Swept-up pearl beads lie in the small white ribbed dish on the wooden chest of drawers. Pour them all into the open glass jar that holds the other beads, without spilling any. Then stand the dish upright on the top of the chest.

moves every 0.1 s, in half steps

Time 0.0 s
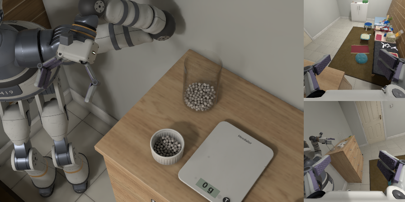C555 R295709390592513463461540417120e254766428 L437708400469550419407503537120e497725475

hold
L506504500504496502500
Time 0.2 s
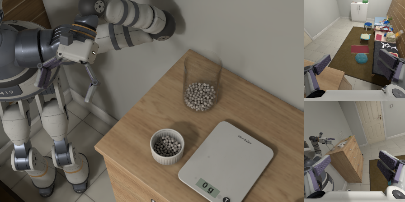C555 R295709390592513463461540417120e254766428 L437708400469550419407503537120e497725475

L516508499508490503500
L535518499517480506500
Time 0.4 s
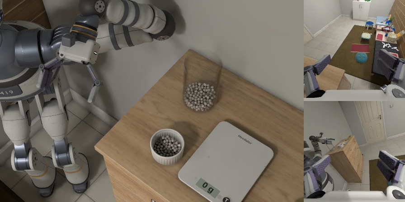C555 R295709390592513463461540417120e254766428 L440709400472552419405500533120e497724475

L557530499525470509500
L578536498529458511500
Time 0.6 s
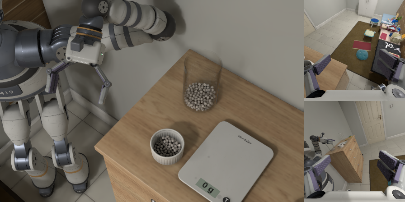C555 R295709390592513463461540417120e254766428 L446713400479559422402494521120e497725474

L592536495531452509500
L602534494524446505500
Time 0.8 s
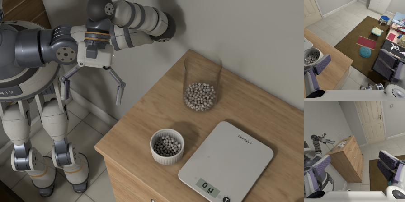C555 R295709390592513463461540417120e254766428 L456716400490566426401489503120e497726474

L605530494517446500500
L603528493507444496500
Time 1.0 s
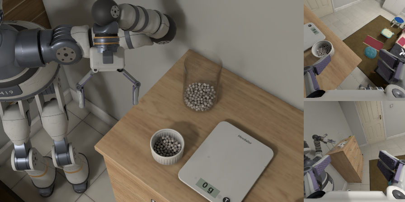C555 R295709390592513463461540417120e254766428 L467719399504570429402489484120e498727473

L598526490499444493500
L587526489496446490500
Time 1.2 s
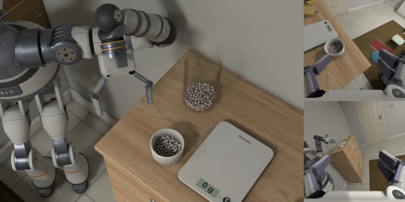C555 R295709390592513463461540417120e254766428 L477722398519569430407491465120e498730473

L574530491496446490500
L558536492497448489500
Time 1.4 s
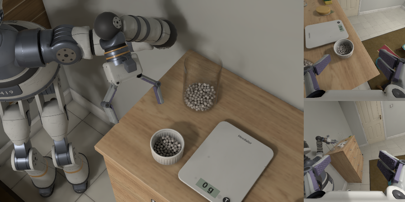C555 R295709390592513463461540417120e254766428 L484725397534567434415493449120e498732472

L543540493502452487500
L528536495504460490500e500474492
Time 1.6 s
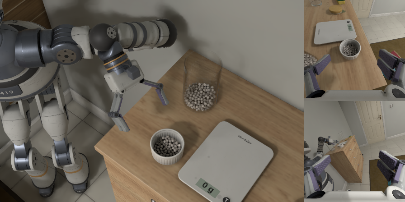C555 R295709390592513463461540417120e254766428 L488730397547567442424497435120e498730472

L516526496504474493500e499480487
L506516497503486494500
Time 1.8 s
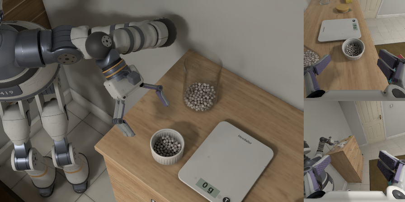C555 R295709390592513463461540417120e254766428 L489732396553567447429499429120e498728471

L501506499
hold
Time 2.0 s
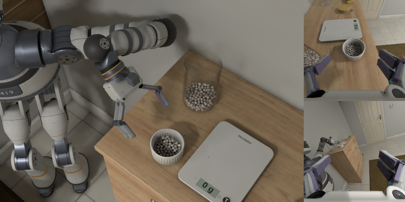C555 R295709390592513463461540417120e254766428 L489732396554566448430500428120e498727470

hold
L507510493501500501500
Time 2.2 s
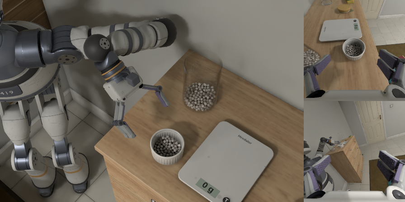C555 R295709390592513463461540417120e254766428 L489732396554566448430500428120e498727470

L515520486
L525532479
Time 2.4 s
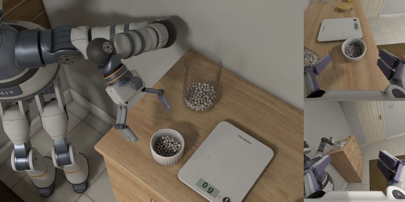C555 R295709390592513463461540417120e254766428 L491735394554567448430500428120e498728470

L532538473
L535542470
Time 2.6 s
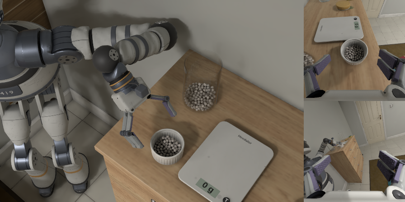C555 R295709390592513463461540417120e254766428 L495739391554567449431500428120e498731470

L532542470
L529538472
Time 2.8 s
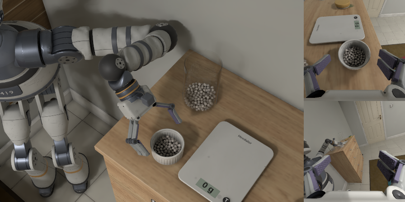C555 R295709390592513463461540417120e254766428 L498744388554567449431500428120e498734470

L525532477
L517522483
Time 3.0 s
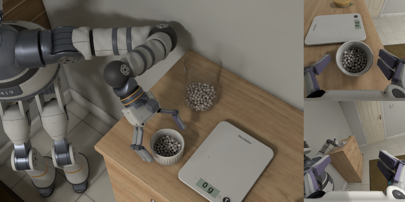C555 R295709390592513463461540417120e254766428 L501747386554567449431500428120e498735470

L509512489499502501500
hold
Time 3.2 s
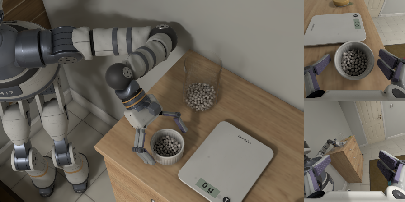C555 R295709390592513463461540417120e254766428 L501748385553567448430500428120e498736471

L501502499500500500500
hold
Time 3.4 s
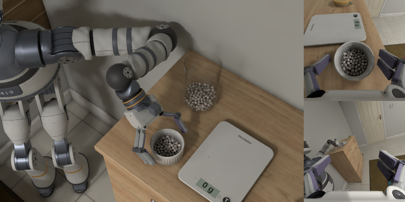C555 R295709390592513463461540417120e254766428 L501748385553567448430500428120e498736471

L500500500500500500460
L500500500500500500460
L501500499500500500460
hold
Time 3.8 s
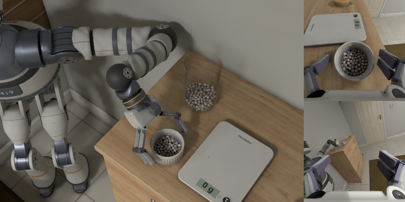C555 R295709390592513463461540417120e254766428 L502748385553567448430500428120e498736471

hold
L499500501500500500460
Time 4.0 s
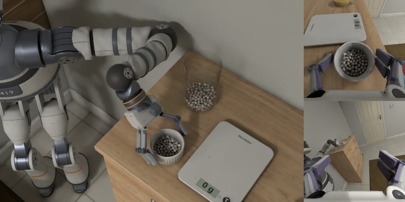C555 R295709390592513463461540417120e254766428 L502748385553567448430500428098e498736471

L499500501500500500460
L500500500500500500490
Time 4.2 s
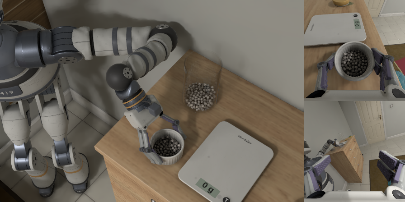C555 R295709390592513463461540417120e254766428 L502748385553567448430500428088e498736471

L500500500500500500490
L500500500500500500490
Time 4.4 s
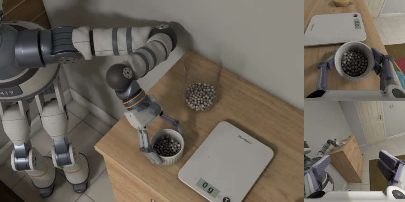C555 R295709390592513463461540417120e254766428 L502748385553567448430500428088e498736471

hold
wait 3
L500490500
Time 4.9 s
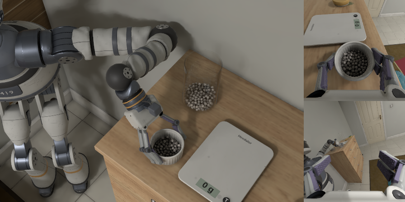C555 R295709390592513463461540417120e254766428 L502748385553567448430500428088e498736471

L500478500
L500456500
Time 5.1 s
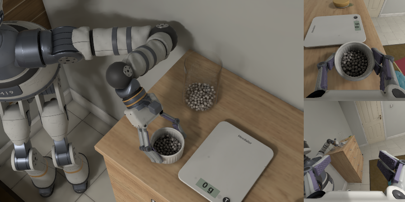C555 R295709390592513463461540417120e254766428 L502745385553567448430500428088e498735470

L499436501
L497418506500498500500e496450484
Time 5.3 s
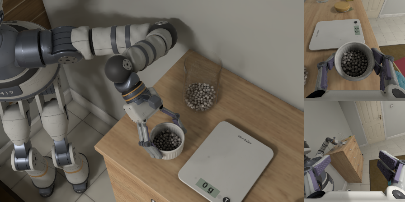C555 R295709390592513463461540417120e254766428 L502738385553567448430500428088e498731469

L496408507500496500500e493446481
L496408510499492499500
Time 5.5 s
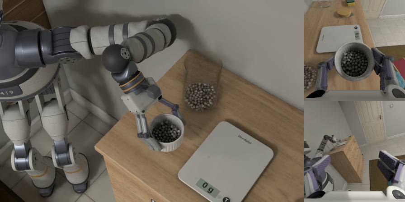C555 R295709390592513463461540417120e254766428 L501728386554568449431500427088e497725467

L497408514499490499500
L498410524499488499500
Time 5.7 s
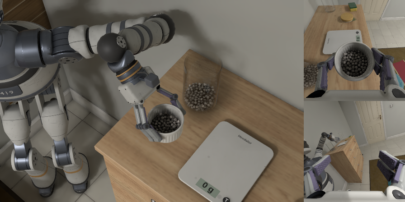C555 R295709390592513463461540417120e254766428 L501719388556567451434500425088e496719466

L501416530500488500500
L505436528500490500500
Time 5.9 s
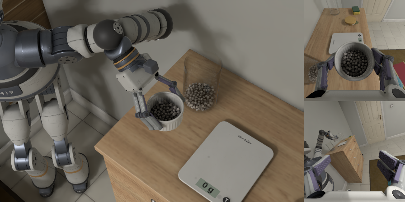C555 R295709390592513463461540417120e254766428 L501711391557567453437499422088e495714465

L506458524499492499500
L504482513500494497500
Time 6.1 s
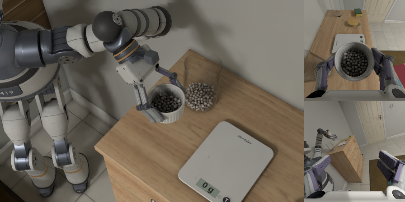C555 R295709390592513463461540417120e254766428 L502707393559567454439499421088e494711465

L501494504
hold
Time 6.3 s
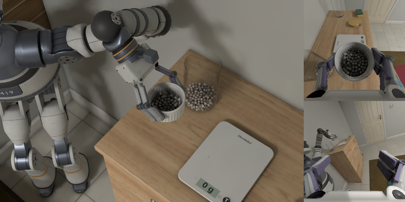C555 R295709390592513463461540417120e254766428 L502707393560567455440500420088e493711465

hold
hold
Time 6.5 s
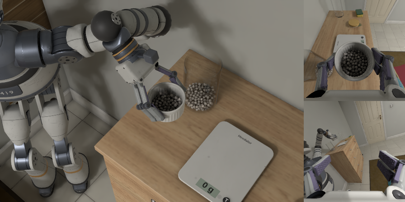C555 R295709390592513463461540417120e254766428 L502707393560567455440500420088e493711465

hold
hold
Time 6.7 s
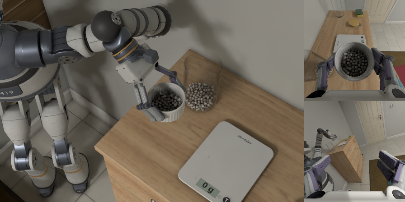C555 R295709390592513463461540417120e254766428 L502707393560567455440500420088e494711465

L507492510493496504500
L515482522486492508500
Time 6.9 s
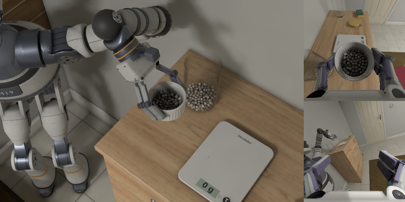C555 R295709390592513463461540417120e254766428 L502706395559566454441497419088e494711465

L527474537476488512500
L538472546467484515500
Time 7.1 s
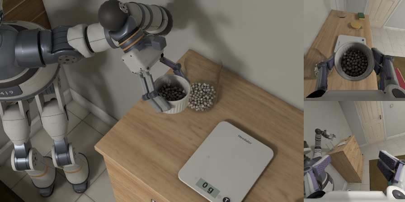C555 R295709390592513463461540417120e254766428 L506703399558565450445486418088e495714467

L548476548461482517500
L553482544459480517500
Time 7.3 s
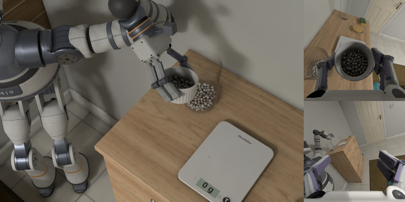C555 R295709390592513463461540417120e254766428 L511701404557561445452470418088e496719470

L554488540459480514500
L551492537459482512500
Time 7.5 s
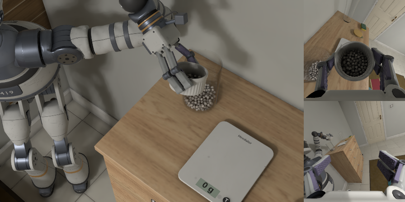C555 R295709390592513463461540417120e254766428 L516700408558555440459456420088e497725472

L545494529457482510500
L538496522456482512500
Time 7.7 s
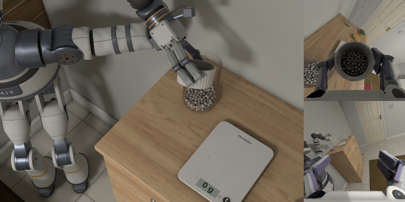C555 R295709390592513463461540417120e254766428 L521699411560547435466442426088e498732474

L524496516463478516500
L512498510470472520500
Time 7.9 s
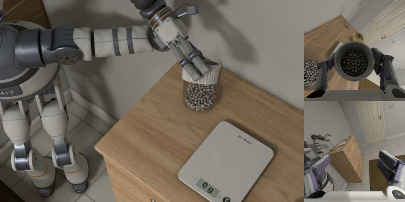C555 R295709390592513463461540417120e254766428 L523699412563543435476431432088e498736474

L505496509474470525500
L505496509474470528500
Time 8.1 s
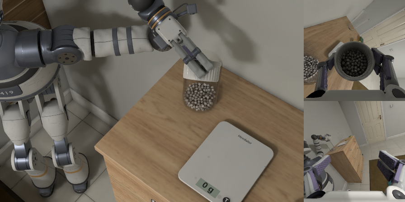C555 R295709390592513463461540417120e254766428 L524699413566543438490423437088e498736474

L507496510474472528500
L507496510474472528500
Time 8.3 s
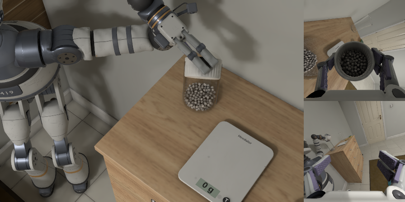C555 R295709390592513463461540417120e254766428 L524699414568543440504417444088e498735474

L505496511472474529500
L505496511471474528500
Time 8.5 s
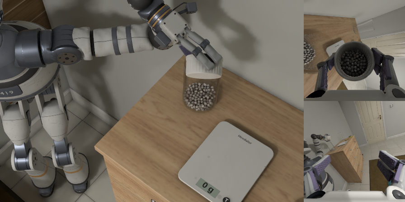C555 R295709390592513463461540417120e254766428 L525698415569545442518413454088e498734474

L505496514470474526500
L505496514468476525500
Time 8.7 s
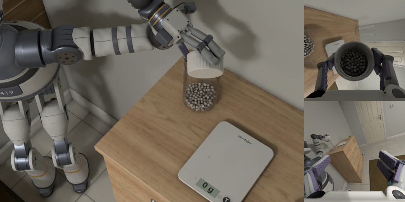C555 R295709390592513463461540417120e254766428 L526698417570545444530411467088e498734474

L505496514467476523500
L505498514467478520500
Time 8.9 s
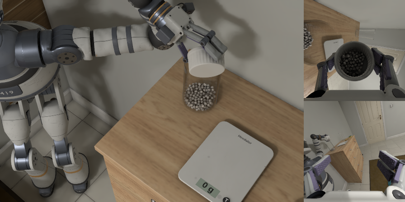C555 R295709390592513463461540417120e254766428 L526698418571543445540410481088e498734474

L504500513470478518500
L504502513471480513500
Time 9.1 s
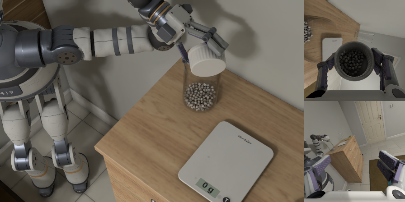C555 R295709390592513463461540417120e254766428 L527698420573542445546411494088e498736474

L503500511473480509500
L503500511473480506500
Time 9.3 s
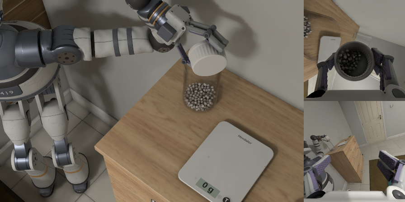C555 R295709390592513463461540417120e254766428 L527698421576538447548413506088e498737474

L503502511473480504500
L503502511475478499500
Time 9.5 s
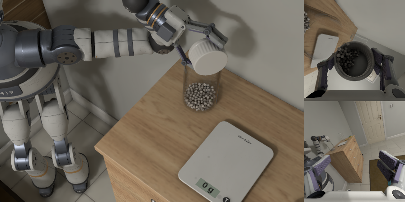C555 R295709390592513463461540417120e254766428 L527698422579534449548414518088e498740474

L503502511476474495500
L501502513478472494500
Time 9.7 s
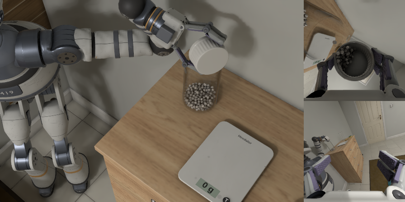C555 R295709390592513463461540417120e254766428 L528699423585528455544415530088e498742474

L501502513476472492500
L500502514476472489500
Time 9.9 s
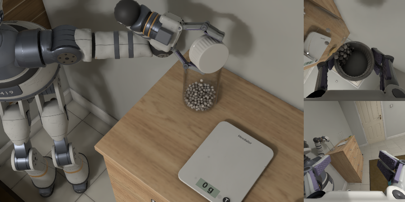C555 R295709390592513463461540417120e254766428 L528699425590521461537417542088e498744475

L498502513478472488500
L496500510480474488500
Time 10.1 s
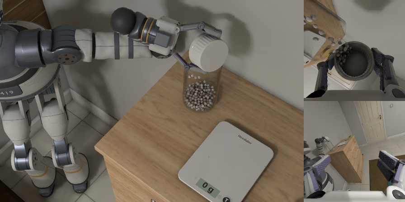C555 R295709390592513463461540417120e254766428 L527699426594514469529419552088e498746475

L496498507485480490500
L497498506490488493500
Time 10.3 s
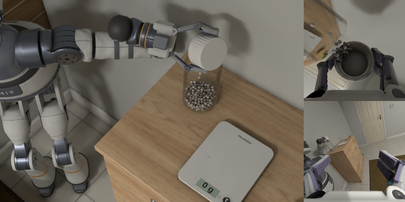C555 R295709390592513463461540417120e254766428 L527699427596509475522421557088e498746475

L498500504494494497500
hold
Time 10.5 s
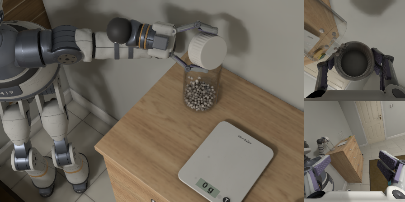C555 R295709390592513463461540417120e254766428 L527699427597508477521422559088e497746475

hold
hold
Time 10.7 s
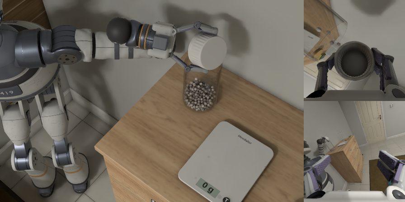C555 R295709390592513463461540417120e254766428 L527699427597508477521422559088e497746475

hold
L500498500
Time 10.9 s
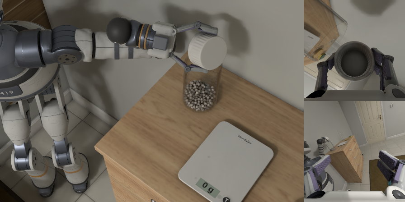C555 R295709390592513463461540417120e254766428 L527699427597508477521422559088e497746475

hold
hold
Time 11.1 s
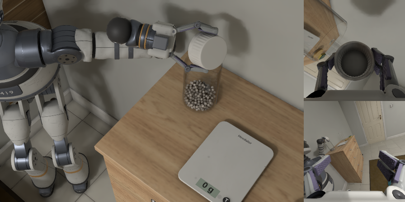C555 R295709390592513463461540417120e254766428 L527699427597508476521422559088e497746475

hold
hold
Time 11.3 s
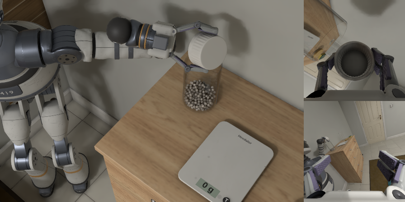C555 R295709390592513463461540417120e254766428 L527699427597508476521422559088e497746475

hold
L502494490506504503500
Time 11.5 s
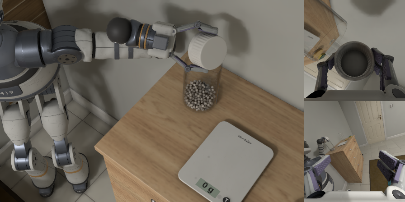C555 R295709390592513463461540417120e254766428 L527699427597509476521422558088e497746475

L503488477515510507500
L502480459529520511500
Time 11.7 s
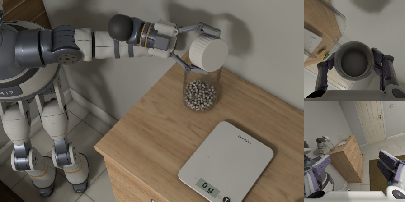C555 R295709390592513463461540417120e254766428 L528698424595514473527419552088e498743474

L500478448539528515500
L496480443545534515500
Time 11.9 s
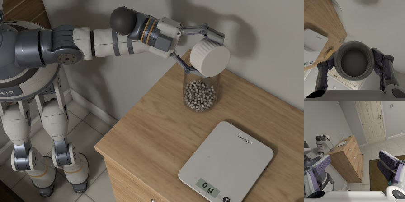C555 R295709390592513463461540417120e254766428 L528695418591525466537414535088e498736473

L490484446546536511500
L486490450545536507500
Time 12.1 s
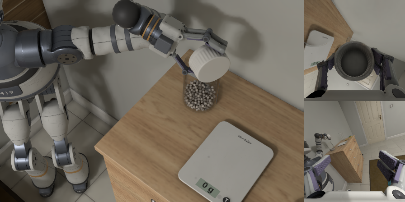C555 R295709390592513463461540417120e254766428 L527694413585534460543411515088e498729472

L483496450547536505500
L479502451547536503500
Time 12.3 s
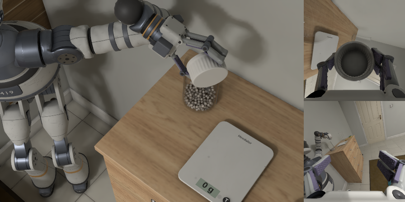C555 R295709390592513463461540417120e254766428 L525694407579544456546411495088e497723471

L476508454547536500500
L473514457547536497500
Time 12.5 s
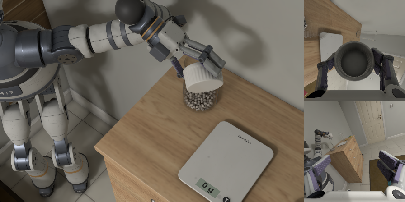C555 R295709390592513463461540417120e254766428 L523695403573551455544414474088e496719470

L473520460548538496500
L470528462547538491500
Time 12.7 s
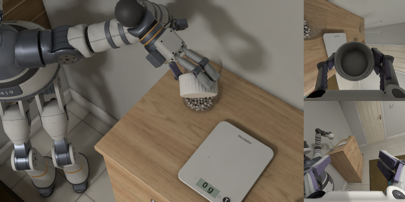C555 R295709390592513463461540417120e254766428 L520697399568558455538420454088e495715468

L468532464546538490500e492476491
L465536467544538488500
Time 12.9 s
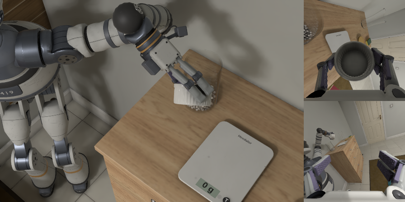C555 R295709390592513463461540417120e254766428 L516701395564562456527427437088e494713467

L465538469543538487500
L467546471543538484500
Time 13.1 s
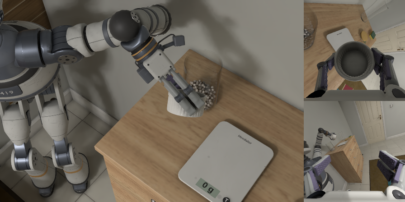C555 R295709390592513463461540417120e254766428 L513705392562566457514437423088e494711466

L465548472541538483500
L465554475540540481500
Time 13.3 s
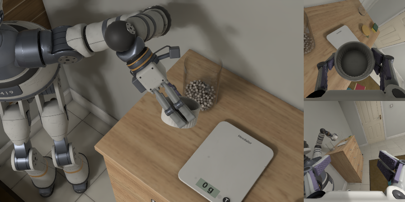C555 R295709390592513463461540417120e254766428 L509711389561568459499449414088e493710464

L467558477537540481500
L468562478536540480500
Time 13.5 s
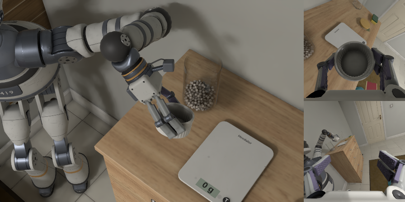C555 R295709390592513463461540417120e254766428 L506717386560569460483462409088e494711463

L469566479536542477500
L471570481535542475500
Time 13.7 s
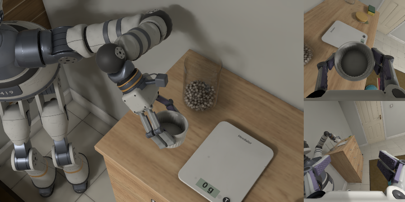C555 R295709390592513463461540417120e254766428 L503724384560569460466477409088e494713463

L474570484530542477500
L473578487525546477500
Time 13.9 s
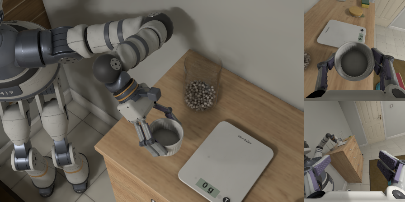C555 R295709390592513463461540417120e254766428 L500732382560568458451490413088e495715462

L478580488519546479500e517562512
L486572494512528489500e513554507
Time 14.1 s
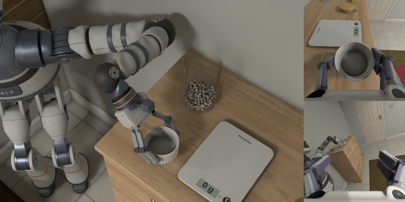C555 R295709390592513463461540417120e254766428 L498740381558567453438499422088e497721464

L492560497506510497500
L496540498
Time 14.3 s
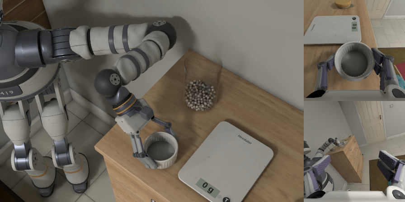C555 R295709390592513463461540417120e254766428 L497746381557567453436500423088e497725464

L497524500500500500532
L500510500
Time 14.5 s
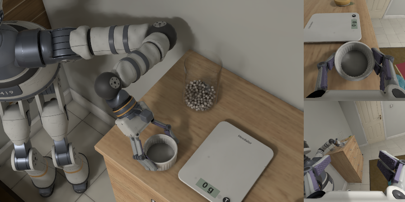C555 R295709390592513463461540417120e254766428 L497748381558567453436500423088e498726464

hold
hold
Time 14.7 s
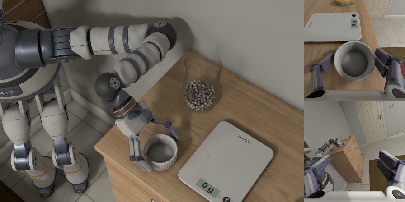C555 R295709390592513463461540417120e254766428 L497748381557567453436500423117e498726464

hold
hold
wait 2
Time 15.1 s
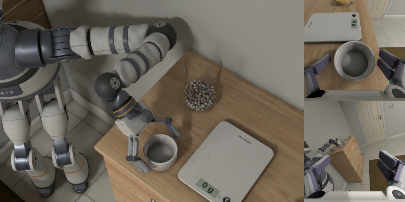C555 R295709390592513463461540417120e254766428 L497748381557567453436500423120e498726464

L493490507
L483478517
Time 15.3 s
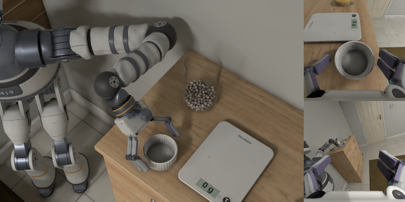C555 R295709390592513463461540417120e254766428 L496747382557567453436500423120e498726464

L467458529
L455442537
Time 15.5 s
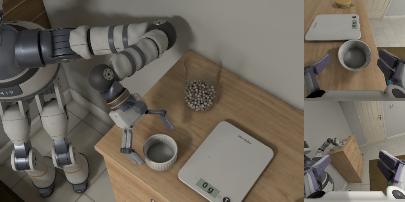C555 R295709390592513463461540417120e254766428 L492742385557567452436500423120e497725465

L449430543
L449428543
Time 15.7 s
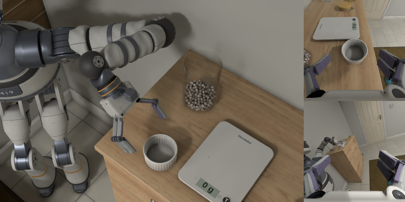C555 R295709390592513463461540417120e254766428 L487735390557566452436500423120e497721464

L461442532
L475462521
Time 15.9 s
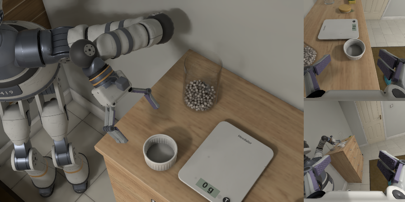C555 R295709390592513463461540417120e254766428 L483729392557566452436500423120e495717464

L488480511
L496492504
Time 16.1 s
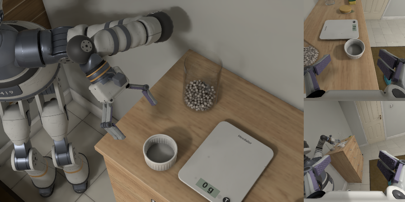C555 R295709390592513463461540417120e254766428 L482728393557567452436500423120e495715463

hold
hold
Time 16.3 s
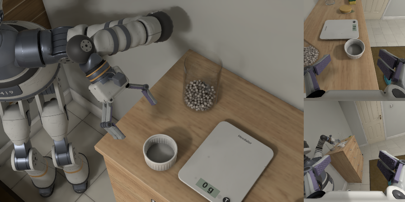C555 R295709390592513463461540417120e254766428 L482728393557567453436500423120e495715463

hold
hold
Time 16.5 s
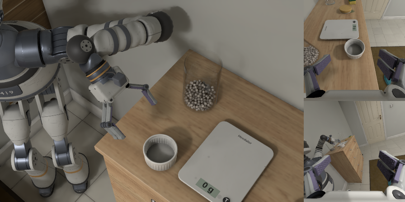C555 R295709390592513463461540417120e254766428 L482728393557567453436500423120e495715463

hold
hold
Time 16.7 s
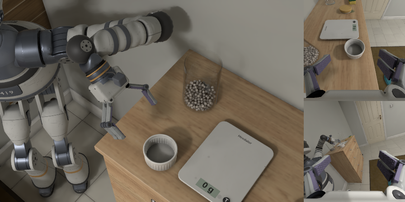C555 R295709390592513463461540417120e254766428 L482728393557567453436500423120e495715463

hold
hold
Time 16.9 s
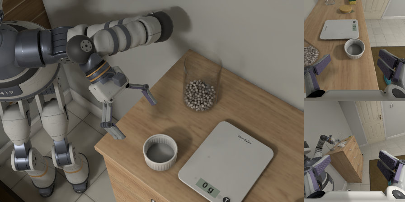C555 R295709390592513463461540417120e254766428 L482728393557567453436500423120e495715463

done
